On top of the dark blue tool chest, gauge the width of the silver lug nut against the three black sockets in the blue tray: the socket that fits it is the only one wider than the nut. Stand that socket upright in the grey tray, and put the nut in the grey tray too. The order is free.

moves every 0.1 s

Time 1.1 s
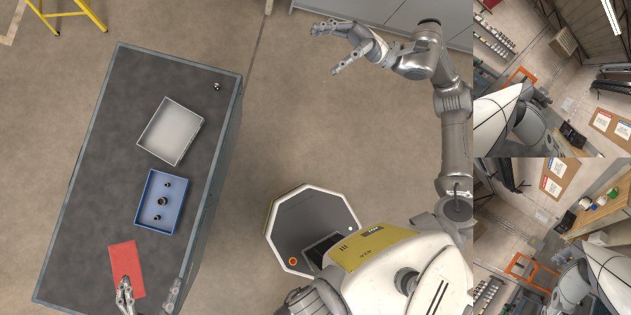C585 R556680334406499467467512593104t509490633i525612635m507613635r489613631e674737316 L450684190510508599591539487103t509510633i525388635m507387635r489387631e498770107

R502499499 L502499499
R502497499 L501497499
R501492499e499493500 L501491499e499492501
R501484500e499485500 L501484499e500485501
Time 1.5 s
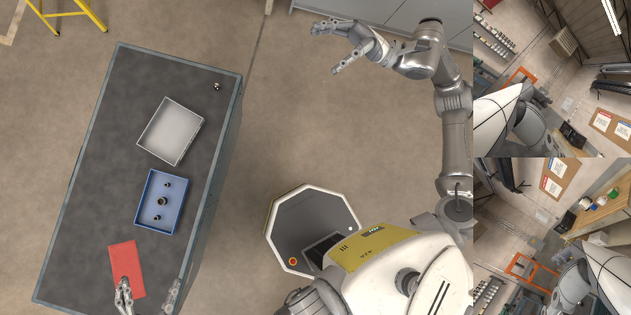C585 R556678334406499467467512593104t509490633i525612635m507613635r489613631e674736316 L450682190510508599591539487103t509510633i525388635m507387635r489387631e498768107

R502477500e499479500 L502477499e499479501
R502473499e498476501 L502473499e496475500
R502473499e498475501 L502472500e496474500
R501475499e499477501 L501475500e498476500
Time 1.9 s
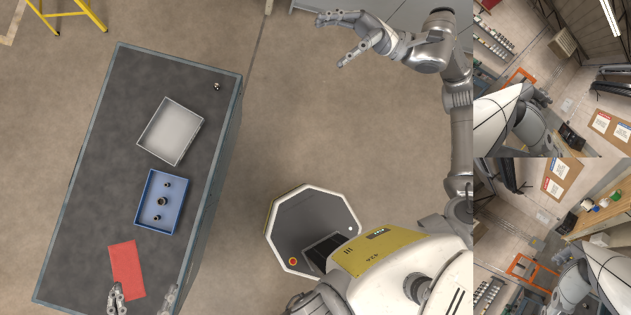C585 R556667334406499467467512593104t509490633i525612635m507613635r489613631e674726317 L450671190510508599591539487103t509510633i525388635m507387635r489387631e497758107

R501477499e499478500 L502477499e499478501
R502479499e500480500 L502479499e500480501
R502478499e500480500 L502478499e499479501
R502478499e499480500 L501478499e499479501
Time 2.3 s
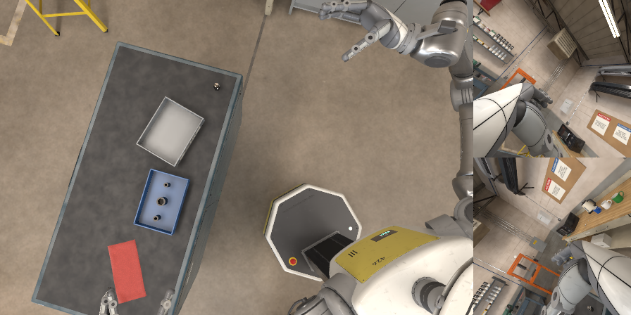C585 R556658334406499467467512593104t509490633i525612635m507613635r489613631e674717317 L450662190510508599591539487103t509510633i525388635m507387635r489387631e497749107

R502478499e499480500 L501478499e500479501
R502480499e500480499 L502479499e501480501
R501482500e501482499 L502482499e503482501
R501489500e500488499 L502489499e503488501
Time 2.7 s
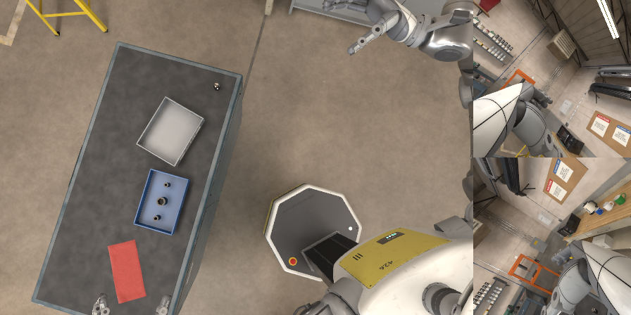C585 R556650334406499467467512593104t509490633i525612635m507613635r489613631e674708316 L450655190510508599591539487103t509510633i525388635m507387635r489387631e498741107

hold
hold
hold
hold
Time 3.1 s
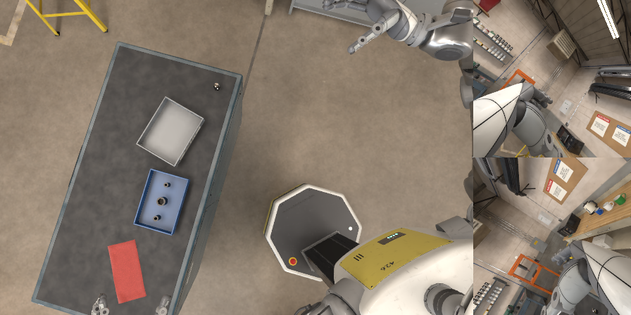C585 R556650334406499467467512593104t509490633i525612635m507613635r489613631e674707316 L450655190510508599591539487103t509510633i525388635m507387635r489387631e498740107

hold
hold
Li498500500m499513501r500507501
R502499499 Li495500500m498546486r499535497
Li493500500m499557464r499564471
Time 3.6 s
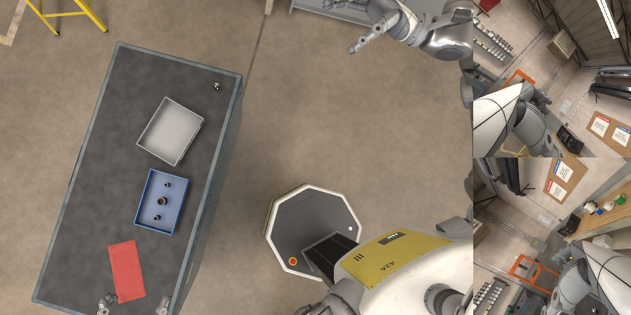C585 R556650334406499467467512593104t509490633i525612635m507613635r489613631e674707316 L450654190510508599591539487089t509510633i521388635m505422628r488413631e498740107

Li494500500m501545452r500556448
Lm501519465r500528448
Lr501506474
Lm501502493r501501493
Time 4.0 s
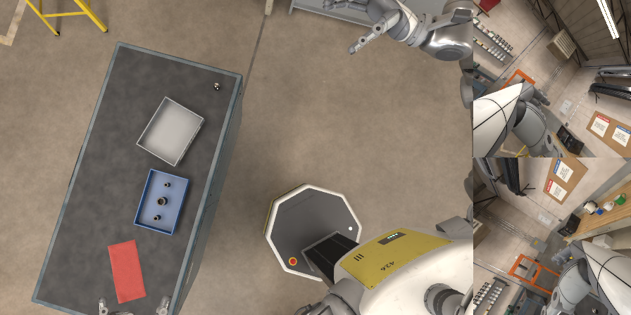C585 R556650334406499467467512593104t509490633i525612635m507613635r489613631e674707316 L450654190510508599591539487073t509510633i517388634m506453585r489457575e498740107

Lm501500495r501500496
hold
Lt500498501i499502501
L499505502t501494501i500508501r500500499
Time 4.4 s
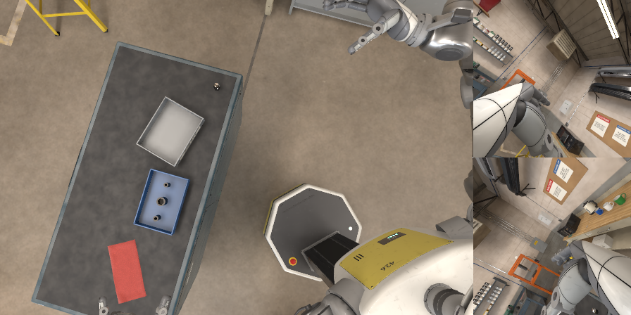C585 R556650334406499467467512593104t509490633i525612635m507613635r489613631e674707316 L450655190510508599591539487072t509509633i516389635m507453580r490456572e498740107

L496514505499500500500t502491501i500512501
L492524509497502500500t502490500i500512500
L489532511494504500500i500510500
L486538513491505500500i500510500
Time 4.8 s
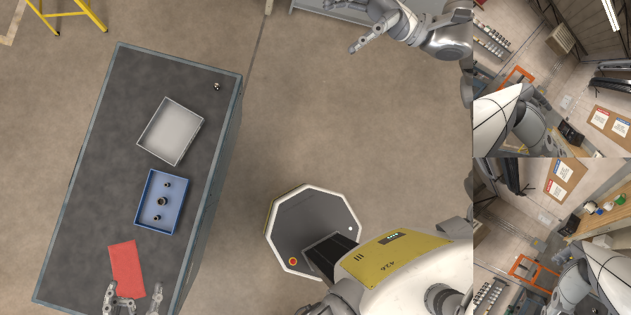C585 R556650334406499467467512593104t509490633i525612635m507613635r489613631e674707316 L446666195514514598591538481052t511497634i516405635m507453580r489456571e501743108

L485541515488507500500t501498499i500510500
L484543516487508500500t501495500i500510500
L484543516486508499500t502491500i500505500
L484543516486508499500t502490500i500505500
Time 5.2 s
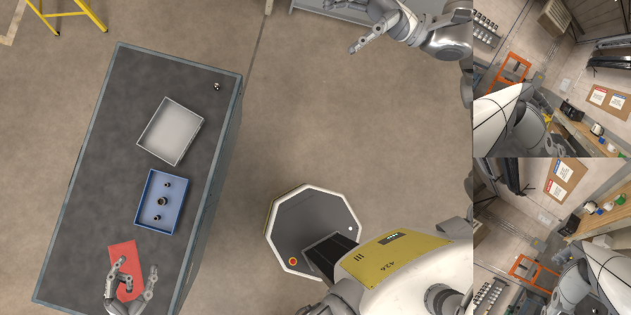C585 R556650334406499467467512593104t509490633i525612635m507613635r489613631e674707316 L439686201526531591588532464040t512491634i516415635m507453580r489456571e500740106

L484543517485508500500t502489500
L484543517485508500500t499500500i500502500
L484543516486508500500t500496500i501508499m500500498r500500499e482489509
L484543516486508500500t500502500i500501500m499500500r499500500
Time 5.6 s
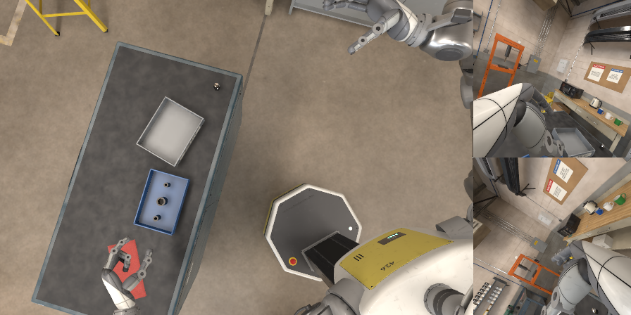C585 R556650334406499467467512593104t509490633i525612635m507613635r489613631e674707316 L432705208537548579582523448031t513485634i517422635m507453579r489456571e494735107

L483543517486507500500t500497500r499500500
L484543518486507500500t500496500m500500501r500500501
L485543518486508500500r501500500
L486543517486507500500t500494499i500505499m500500499
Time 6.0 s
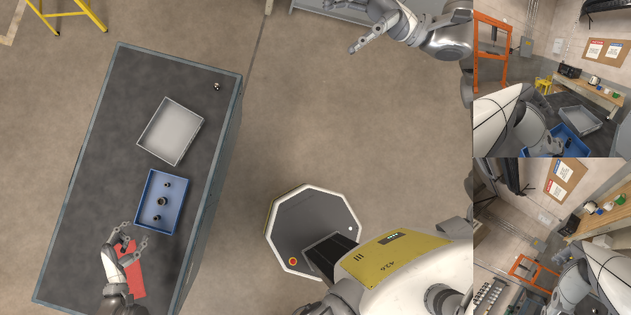C585 R556650334406499467467512593104t509490633i525612635m507613635r489613631e674707316 L425725215547562563575510435029t513481634i517419635m507453580r489456571e485731113

L488542517487507500500t500498500i499499500m500501500
L492539516489505501500i500498500
L497535515492503501500m500500501
L503531512495502501500i500499500
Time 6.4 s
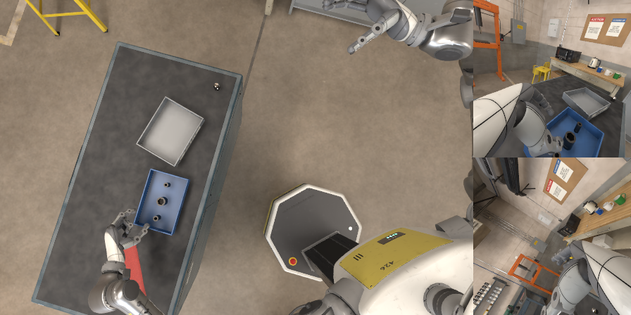C585 R556650334406499467467512593104t509490633i525612635m507613635r489613631e674707316 L422742222551569551570501428028t514480634i517418635m507453580r490456571e479729121

L507526510
L507516507
L504506503
hold
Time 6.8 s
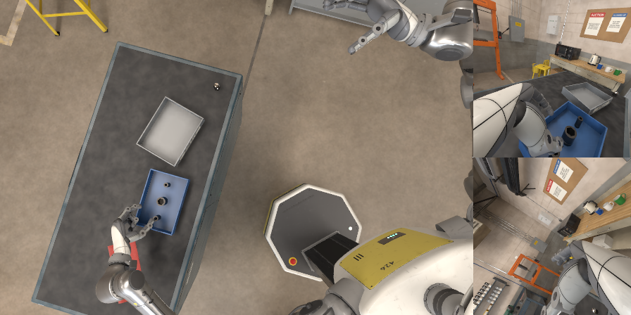C585 R556650334406499467467512593104t509490633i525612635m507613635r489613631e674707316 L423748224551570550570500428028t514480634i516418635m507453581r490456571e480732123

hold
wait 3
L503498499
hold
L502498499
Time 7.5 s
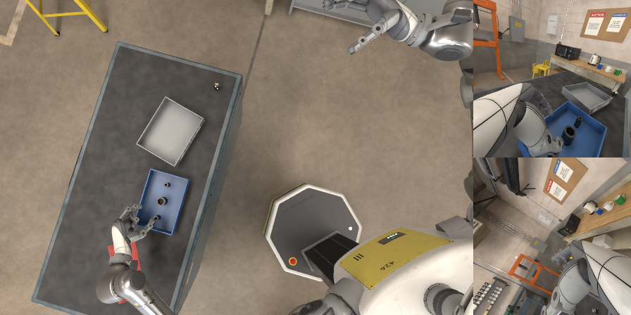C585 R556650334406499467467512593104t509490633i525612635m507613635r489613631e674707316 L424748224551570550570500428028t514480634i516418635m507453581r490456571e480732122

hold
hold
L506505504
L511511509
L515516513
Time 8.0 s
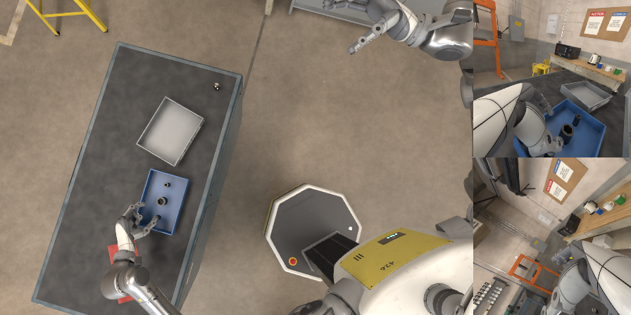C585 R556650334406499467467512593104t509490633i525612635m507613635r489613631e674707316 L426752226551570550570500428028t514480634i516418635m507453581r490456571e481733123

L516516514500500500500
L515516513
L512513511
L511510508
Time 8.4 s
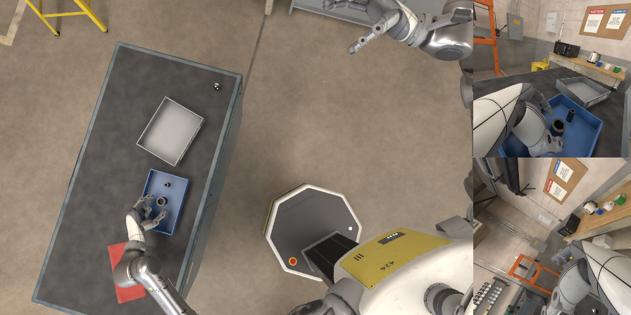C585 R556650334406499467467512593104t509490633i525612635m507613635r489613631e674707316 L431758232551570549570500428028t514480634i516418635m507453581r490456571e483738125

L508507506
L505504503
hold
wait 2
Lt501496500i500503500
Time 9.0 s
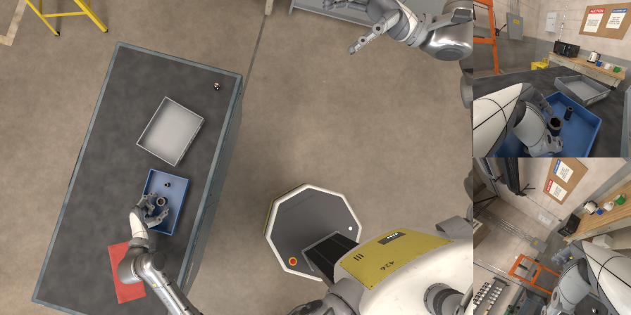C585 R556650334406499467467512593104t509490633i525612635m507613635r489613631e674707316 L433760233551570550570500428028t514480634i516418635m507453581r490456571e484739125

Lt501495500i500504500
Lt501495500i500504500
Lt501496500i500504500
Lt501496500i500504500
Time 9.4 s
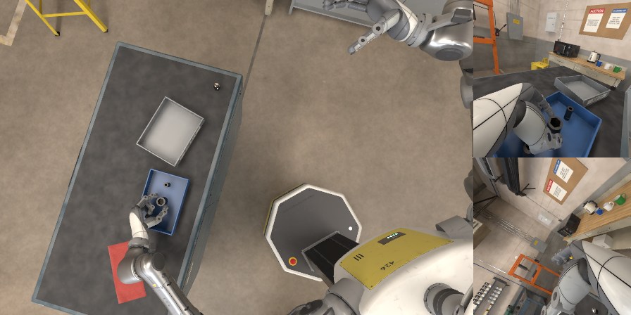C585 R556650334406499467467512593104t509490633i525612635m507613635r489613631e674707316 L433760233551570550570500428020t514474634i517423635m507453581r490456571e484739125

Li500504500
Lt501496500i500504500
Lt500501500i500505500
Lt500494499i500506499m500500499r500500499
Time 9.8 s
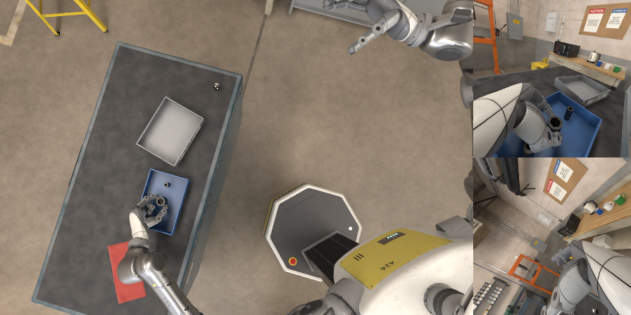C585 R556650334406499467467512593104t509490633i525612635m507613635r489613631e674707316 L433760233551570550570500428016t515472634i517427636m507453581r490456571e484739125

Lt501486496i501513496m500500496r500500497
Lt502479494i503518494
Lt501482495m500500496r500500497
L502494500t501481494i502518494m500500497r500500497
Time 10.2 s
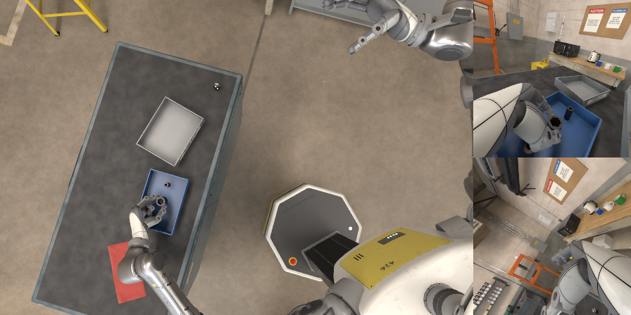C585 R556650334406499467467512593104t509490633i525612635m507613635r489613631e674707316 L433760233551570550570500428010t516468633i518430635m507453576r490456568e484739125

L502487500t501482495i502518494m500500497r500500497
L501478500t501482494m500500497r500500497
L501469502t501482494m500500497r500500497
L503463511500499500500t501482494m500500497r500499497
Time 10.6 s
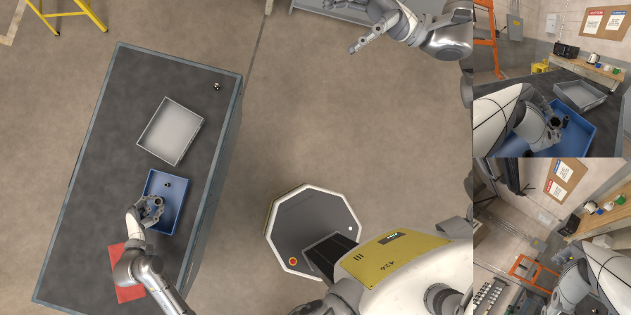C585 R556650334406499467467512593104t509490633i525612635m507613635r489613631e674707316 L433751234551570550570500428010t516468633i517430635m507453572r490456564e482736125

L505463524500496500500t501482495i502519494m500500497r500499497
L506471536500493500500t501482495m500500497
L507483546500492500500t501482495m500499498r499499498
L507492551500491500500t501482494m500499498
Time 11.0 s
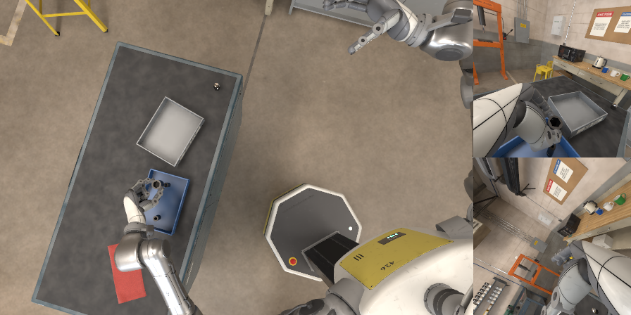C585 R556650334406499467467512593104t509490633i525612635m507613635r489613631e674707316 L434741251546571554576499435010t516468634i517430635m507452568r489455561e476734133

L508497552501490500500t501481494m500499499r500498499
L509498551501490500500t501481494
L509499552501490501500t501482494r500499500e502519552
L508499550501490501500t501482494e505518554
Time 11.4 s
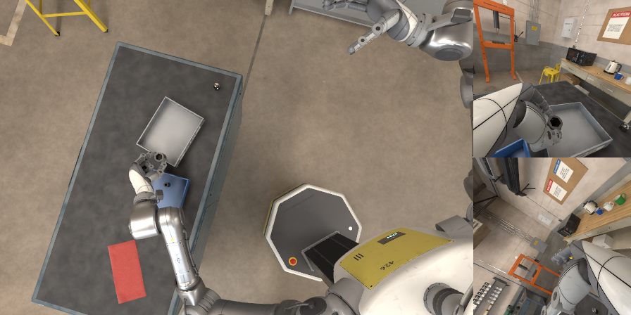C585 R556650334406499467467512593104t509490633i525612635m507613635r489613631e674707316 L437740273538570560585500447011t516468634i517430635m507452568r489453560e474739151

L508501548500490501500t501482494
L507504543500492501500t500482494
L506509536500494500500t500482494
L505514526501496500500t500482494
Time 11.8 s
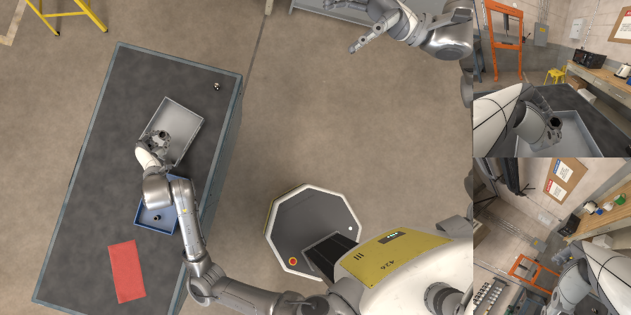C585 R556650334406499467467512593104t509490633i525612635m507613635r489613631e675707316 L438743290532570563589499455010t516468633i517430635m507452568r489453560e477744170

L504519514t500482494
L502517505t500482494
Lt500482494
Lt500482494
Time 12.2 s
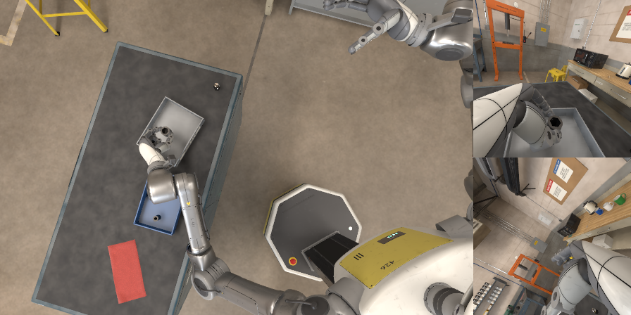C585 R556650334406499467467512593104t509490633i525612635m507613635r489613631e675707316 L439748293531570564590500456010t516468633i517430635m507452568r489453560e480747173

L501499499t500482495
Lt500482495
Lt500482494
L502499500t500481494
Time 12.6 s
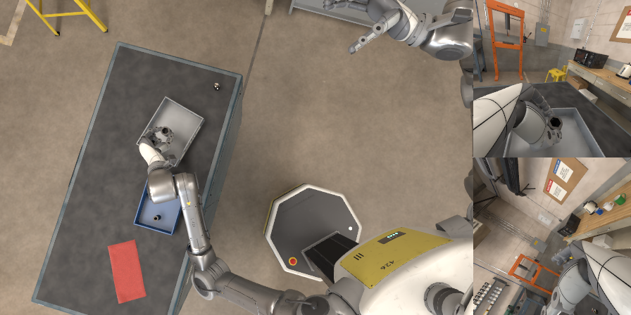C585 R556650334406499467467512593104t509490633i525612635m507613635r489613631e675707316 L439749293531570564590500456011t516468634i517430635m507452568r489453560e480748173

L505499508t500481494
L508499517t500482494
L510500523t500482494
L511502524t499482494
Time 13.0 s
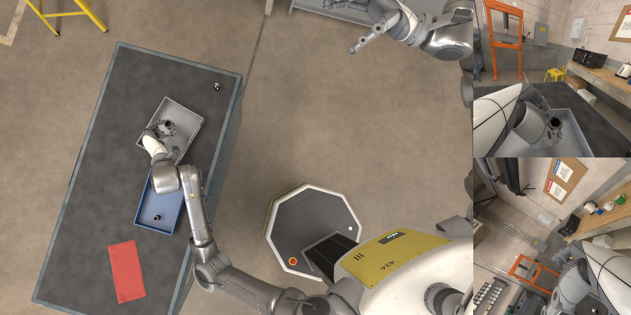C585 R556650334406499467467512593104t509490633i525612635m507613635r489613631e675707316 L442749300531570564590500456011t516468633i517430635m507452568r489453560e481748179

L510509521t499482494
L508515516499499501500t499482494
L505519509t499482494
L502518503500500500500t499482494
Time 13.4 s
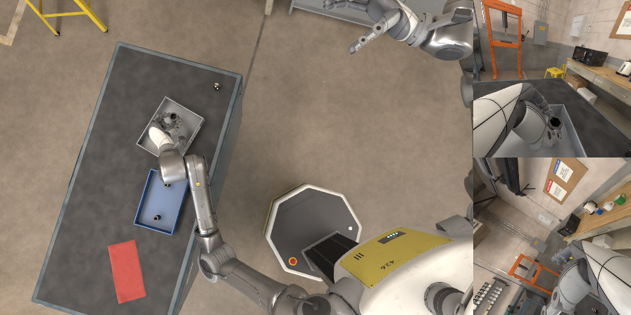C585 R556650334406499467467512593104t509490633i525612635m507613635r489613631e675707316 L444756307531571563590500457011t516468633i517430635m507452568r489453560e484750185

L501516499t499482494
L501510499t499482494
L501505499t499482494
Lt499482494
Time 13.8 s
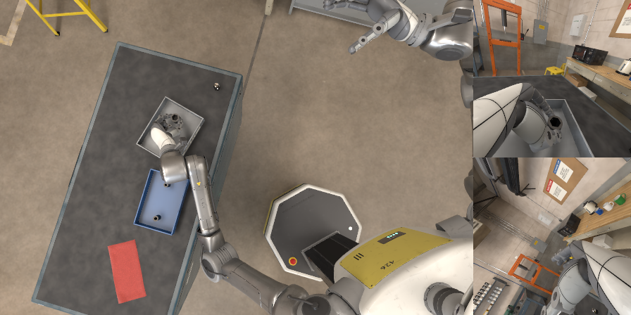C585 R556650334406499467467512593104t509490633i525612635m507613635r489613631e675707316 L444760307531571564590500456011t516468633i517430635m507452568r489453560e486752185

Lt499482494
Lt499482494
Lt499482494
Lt499482494
Lt499491498i501509498
Lt500500501i500501500
Lt500501500i500499500
hold
Lt500500499i500499499
Lt500501500i500499500
Lt499505500i500495500m500500501
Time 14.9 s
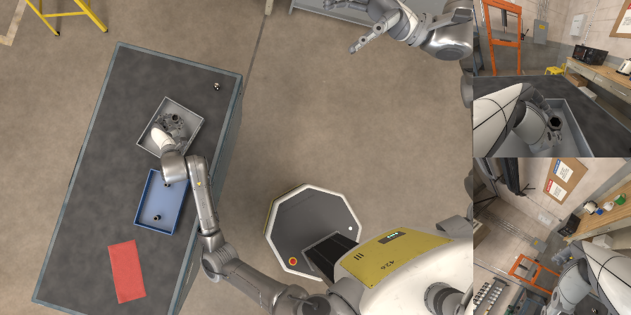C585 R556650334406499467467512593104t509490633i525612635m507613635r489613631e675707316 L444760307531571564590500456015t515471634i516427635m507452568r489453560e486752185

Lt498511500i500491501m500501506r500502505
Lt498511500i500490500m500502508
Li500493500m500501508r500501506
Li500497500m500500506r500501506
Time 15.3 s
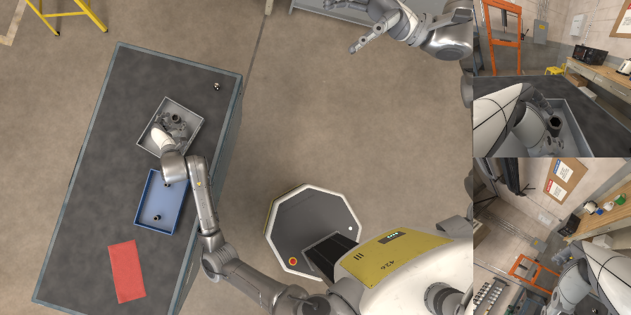C585 R556650334406499467467512593104t509490633i525612635m507613635r489613631e675707316 L444760307531571564590500456030t513482634i516417635m507453577r489455566e486752185

Lr500501505
L500494498m500500502r500501504
L499484497m500500501
L500473497m500500501
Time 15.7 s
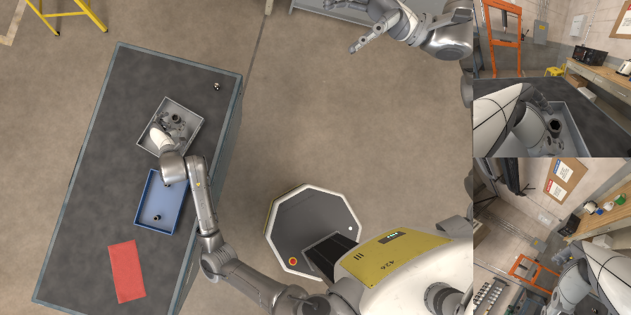C585 R556650334406499467467512593104t509490633i525612635m507613635r489613631e675707316 L444756306531571564590500457031t513483634i516416635m507453580r489456571e485751185

L503464497e488488504
L510461502501501500500e489488507
L521464509502503499500
L531473517503505499500
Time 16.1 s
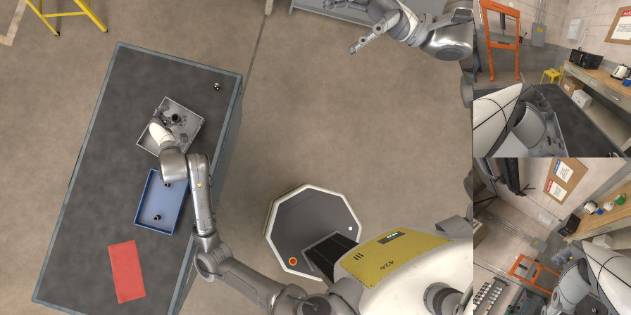C585 R556650334406499467467512593104t509490633i525612635m507613635r489613631e675707316 L450742309533569564589500454031t513483634i516416635m507453580r489456571e482747187

L538487522503506498500
L539499524503506498500
L536508524503506498500
L531516521503505498500
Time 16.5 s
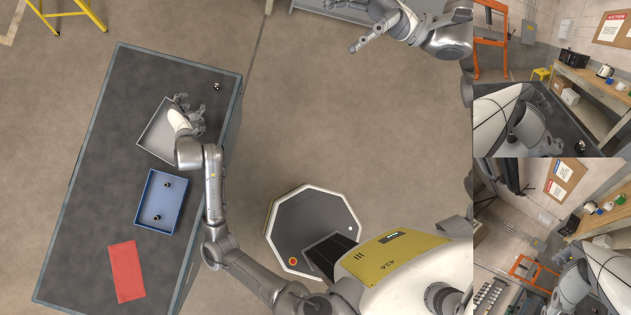C585 R556650334406499467467512593104t509490633i525612635m507613635r489613631e674707316 L465742319540566564585500447031t513483634i516416635m507453580r489456571e486749194

L523522517503504499500
L516524513502503499500
L510524509
L506517505
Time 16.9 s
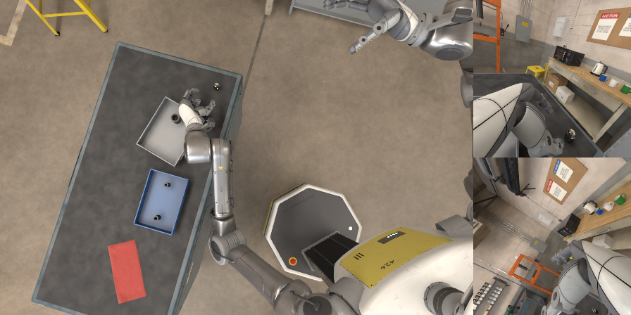C585 R556650334406499467467512593104t509490633i525612635m507613635r489613631e675707316 L471752325543564564583500444031t513483634i516416635m507453580r489456571e492753197

L503508502
hold
L500499499
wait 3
L499499498
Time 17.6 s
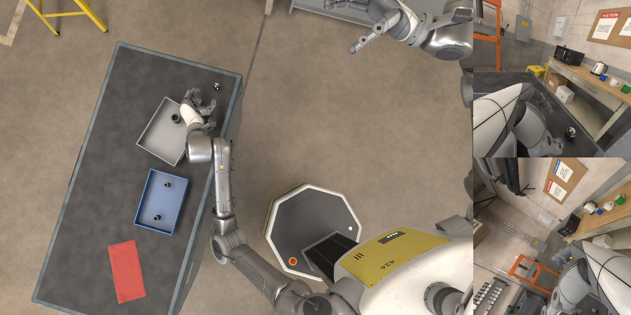C585 R556650334406499467467512593104t509490633i525612635m507613635r489613631e675707316 L472754325543564564583500444031t513483634i516416635m507453580r489456571e493754198

hold
hold
hold
L505505505t501497500i500503500
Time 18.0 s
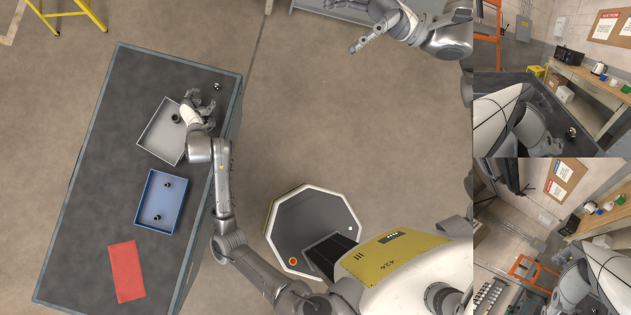C585 R556650334406499467467512593104t509490633i525612635m507613635r489613631e675707316 L471754325543564564583500444031t513483634i516416635m507453580r489456571e493754198

L509512512501501500500t501496500i500504500
L513516517i500504500
L513517517t501497500i500504500
L513515516t501497500e511500514
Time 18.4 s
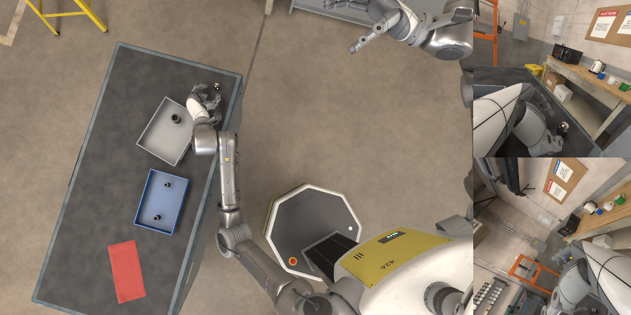C585 R556650334406499467467512593104t509490633i525612635m507613635r489613631e675707316 L476761332544563564582500443024t514478634i516422635m507453580r489456571e498755202

L511513513i500502500
L509510510t500500501
L506508507t500494499i500508499m500500499r500500498
L504504504t500499500i500501500m499500500r501500500
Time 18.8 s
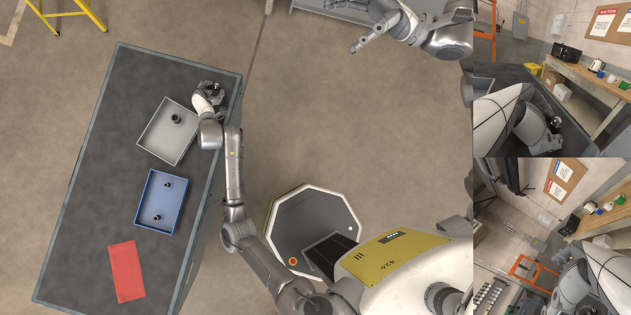C585 R556650334406499467467512593104t509490633i525612635m507613635r489613631e675707316 L480765337544563564582500443018t515474634i517426635m507453579r489456570e501755206

Lt500494499i500504499m499500500
Lt500501501i500497501m500500501r500500501
hold
Lt500501501i500499501
Lt501496500i500504500
Lt501494500i499506500
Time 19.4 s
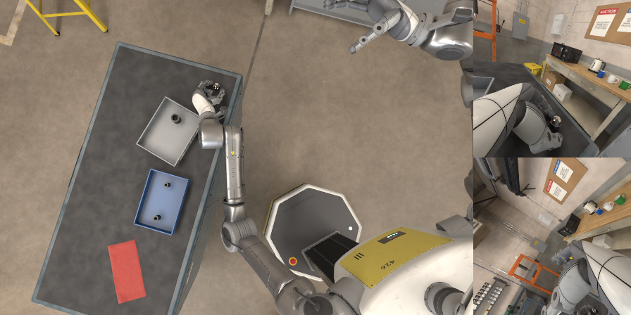C585 R556650334406499467467512593104t509490633i525612635m507613635r489613631e675707316 L480765337544563564582500443017t515473634i517425636m507453580r489456571e502755206

Lt501494500i500506500
Lt501495500i500506500
Lt501496500i501507500
Lt501496500i501507500
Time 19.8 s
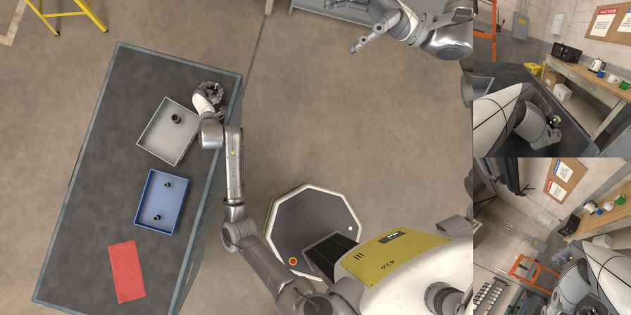C585 R556650334406499467467512593104t509490633i525612635m507613635r489613631e675707316 L480765337544563564582500443008t516467634i517432636m507453580r489456571e502755206

Lt500497499i500505498
Lt501488496i501512495m500500497r500500498
Lt502480493i503519492r500500497
L500497498t502477492i503520492m500500496r500500497
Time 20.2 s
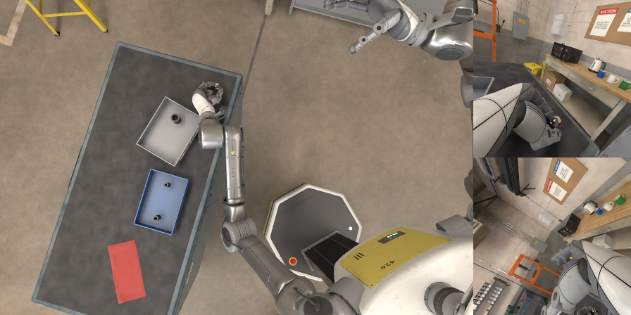C585 R556650334406499467467512593104t509490633i525612635m507613635r489613631e675707316 L480765337544563564582500443006t516466634i517435635m507453578r489456569e502755206

L500491498t502478493m500500497r500500497
L500483498t502479493m500500497r500500497
L499474498t502479493m500500497r500500497
L497466496t502479493m500500497r500499497
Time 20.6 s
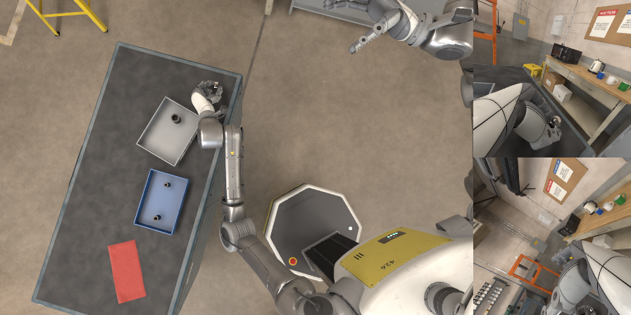C585 R556650334406499467467512593104t509490633i525612635m507613635r489613631e675707316 L480759337544563564583500444006t516466634i517435635m507453574r489456566e500754207

L490462488500503500500t502479493m500500497r500499497
L482463478500506500500t502479493m500500497r500499497
L473475468499508500500t502479493m500500497r500499497
L468487461499509500500t502479493m500500497
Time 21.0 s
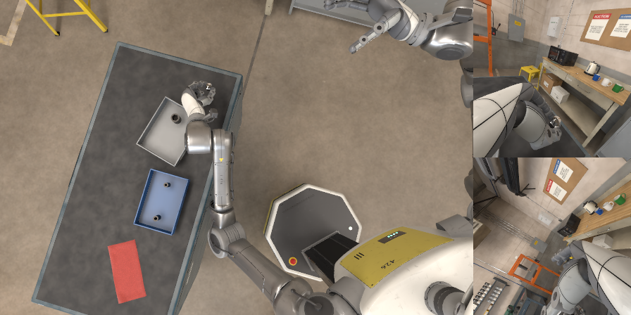C585 R556650334406499467467512593104t509490633i525612635m507613635r489613631e675707316 L473746329547564561579500438006t516466634i517435635m507453571r489455562e490749202

L465495458500510500500t502479493m500499497r500499499
L465497458500510500500t502479493r500499499
L465498459500510499500t502479493
L465498460500510499500t502479493
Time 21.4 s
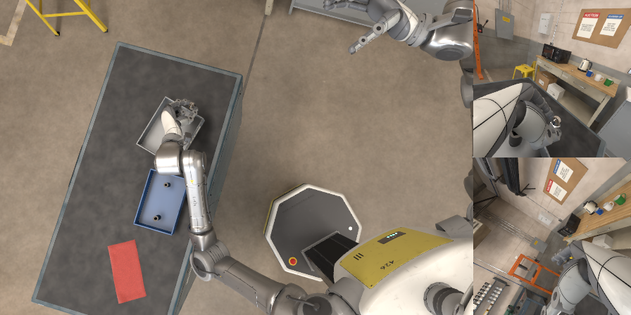C585 R556650334406499467467512593104t509490633i525612635m507613635r489613631e675707316 L459745312555564554570500428006t516466634i517435635m507452568r489454560e478743187

L467500461500510500500t502479493
L470502463500509500500t502479493
L474506468500506500500t502479493
L479510474500504500500t502479493
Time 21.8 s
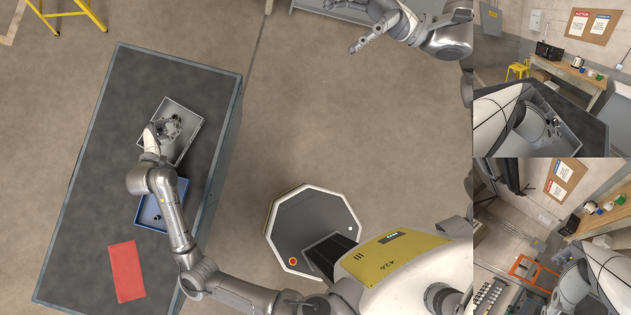C585 R556650334406499467467512593104t509490633i525612635m507613635r489613631e675707316 L447746297561564547561500421006t516466634i517435635m507452568r489454560e471736176

L487515484499503500500t502479493
L494518491t502479493
L499512497t502479493
Lt502479493
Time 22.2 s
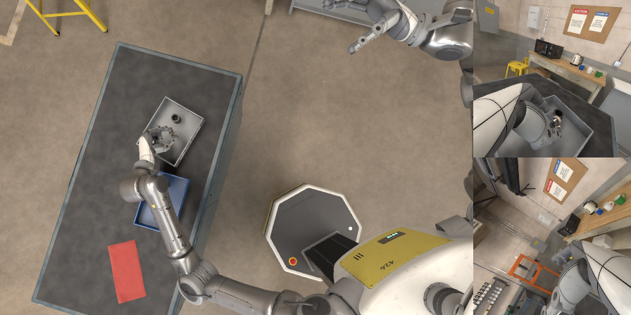C585 R556650334406499467467512593104t509490633i525612635m507613635r489613631e675707316 L443753292563564545559500419006t516466634i517435635m507452568r489454560e471737174

Lt502479493
Lt502479493
Lt502479493
L501499499t502479493
Lt502479493
L502499499t502479493
Lt502479493
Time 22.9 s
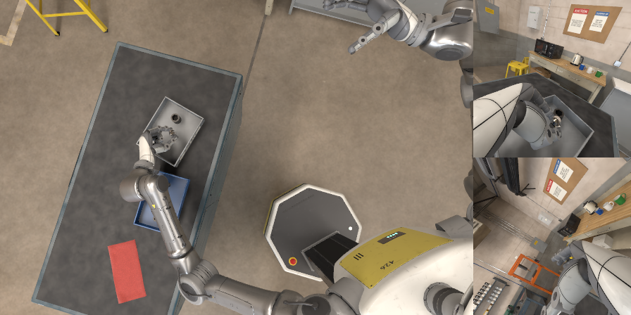C585 R556650334406499467467512593104t509490633i525612635m507613635r489613631e675707316 L443753292562564545559500419006t516466634i517435635m507452568r489454560e471737173

Lt501478493
Lt501478493
Lt501479493
L501504500t501479493
L501513500501500500500t501479492
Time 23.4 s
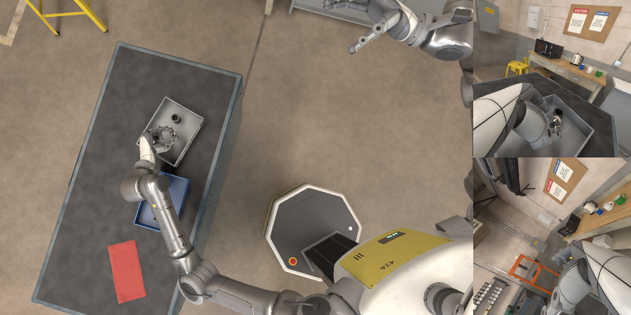C585 R556650334406499467467512593104t509490633i525612635m507613635r489613631e675707316 L443754293562564545559500419006t516466634i517435635m507452568r489454560e471737174

L501520500t501479492
L501521500t501479493
L501518500t501479493
L502513499t501479493
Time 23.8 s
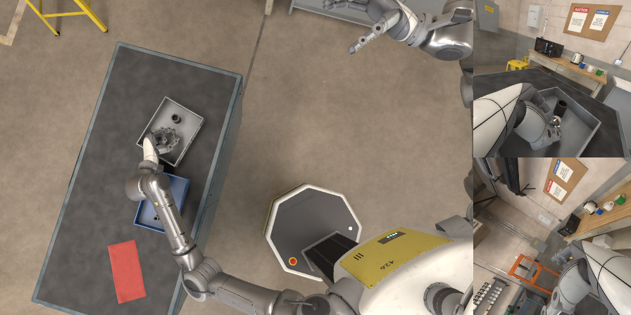C585 R556650334406499467467512593104t509490633i525612635m507613635r489613631e675707316 L443763293563563545558500419006t516466634i517435635m507452568r489454560e474740175

L501508499t501479493
Lt501479493
Lt501479493
Lt501479493
Lt501479493
Lt501489497i502510497
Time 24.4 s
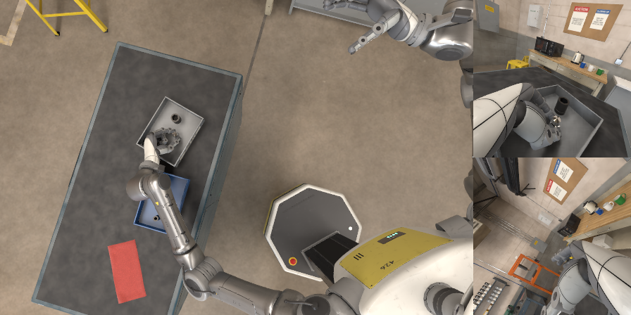C585 R556650334406499467467512593104t509490633i525612635m507613635r489613631e675707316 L443765293562564545559500419006t516466634i517435635m507452568r489454560e474741175

Lt500499500i500501500
Lt500501500i500499500
hold
Lt500501500i500500499
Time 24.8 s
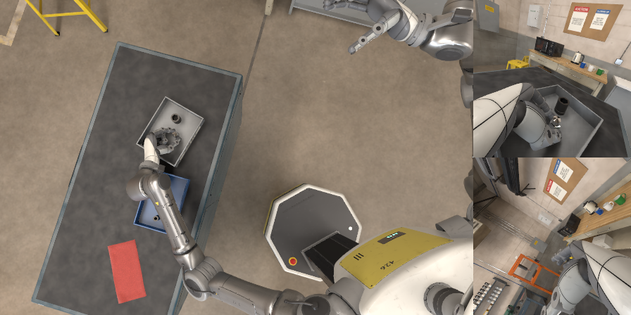C585 R556650334406499467467512593104t509490633i525612635m507613635r489613631e675707316 L443764293562564545559500419009t516468634i517433635m507452568r489454560e474741175

Li500499500
Lt499504500i499495500m500500501r500500501
Lt499509499i500491500m500500502r500502505
Lt499510500i500489500m500501508r500503507
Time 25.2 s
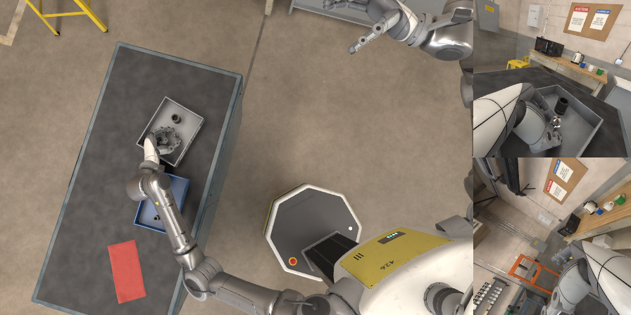C585 R556650334406499467467512593104t509490633i525612635m507613635r489613631e675707316 L443765293562564545559500419019t515474634i516426635m507452569r489455563e474741175

Lm500500506r500503507
Lm500500507r500501506
Lm500501505
L501495498m500501504
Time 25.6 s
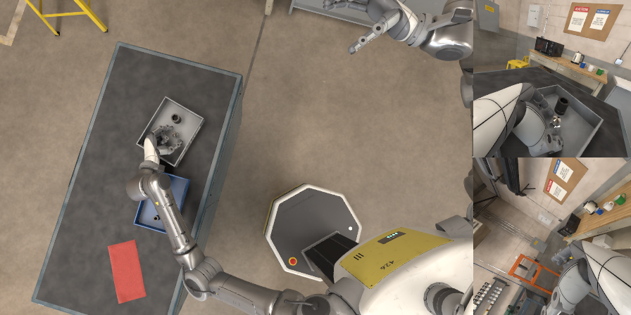C585 R556650334406499467467512593104t509490633i525612635m507613635r489613631e675707316 L443764293563564545559500419026t514479634i516420635m507453578r489457570e474741175

L499487497m500500502r500500501
L496478496
L493470494
L488465490
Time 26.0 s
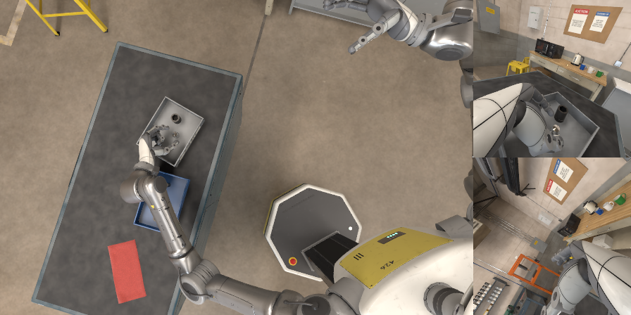C585 R556650334406499467467512593104t509490633i525612635m507613635r489613631e675707316 L441755291562564545559500419026t514479634i516420635m507453580r489457571e472738173

L482461485
L477461482
L474463480
L474467480
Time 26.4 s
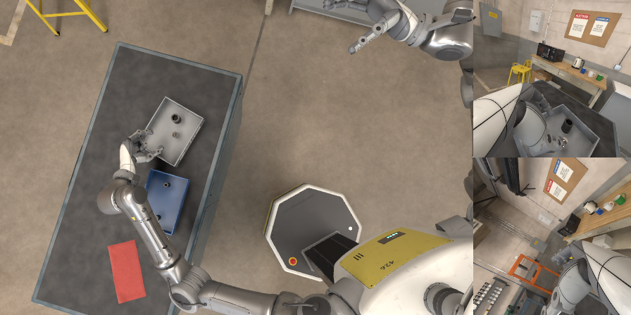C585 R556650334406499467467512593104t509490633i525612635m507613635r489613631e675707316 L431740283562564545559500419026t514479634i516420635m507453580r489457571e466730171

L476472481
L480476484
L483479486
L488484490
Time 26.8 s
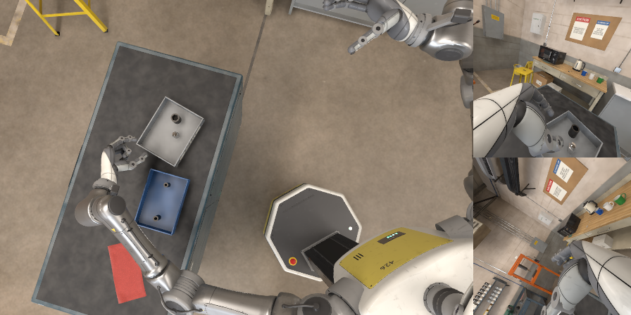C585 R556650334406499467467512593104t509490633i525612635m507613635r489613631e675707316 L422730277562564545559500419026t514479634i516420635m507453580r489457571e463722169

L496492495
hold
L502499499
hold
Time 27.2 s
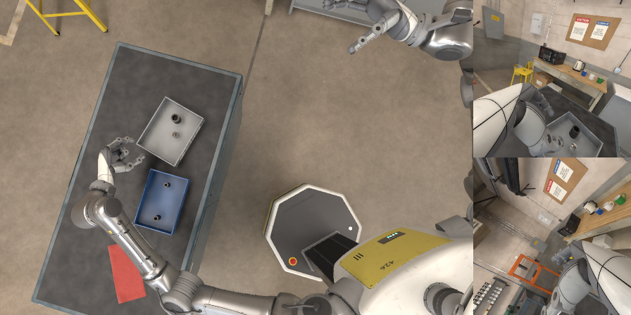C585 R556650334406499467467512593104t509490633i525612635m507613635r489613631e675707316 L421730276562564545559500419026t514479634i516420635m507453580r489457571e462721169

hold
hold
hold
hold
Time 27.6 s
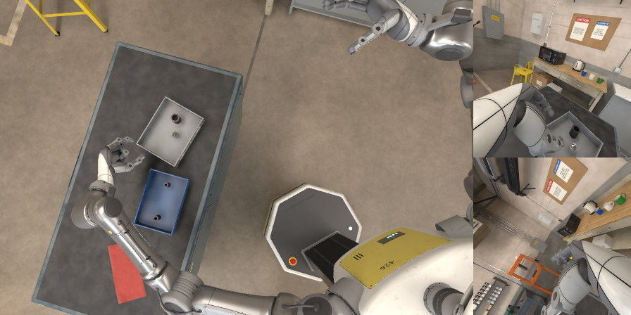C585 R556650334406499467467512593104t509490633i525612635m507613635r489613631e675707316 L421730276562564545559500419026t514479634i516420635m507453580r489457571e462721169

done
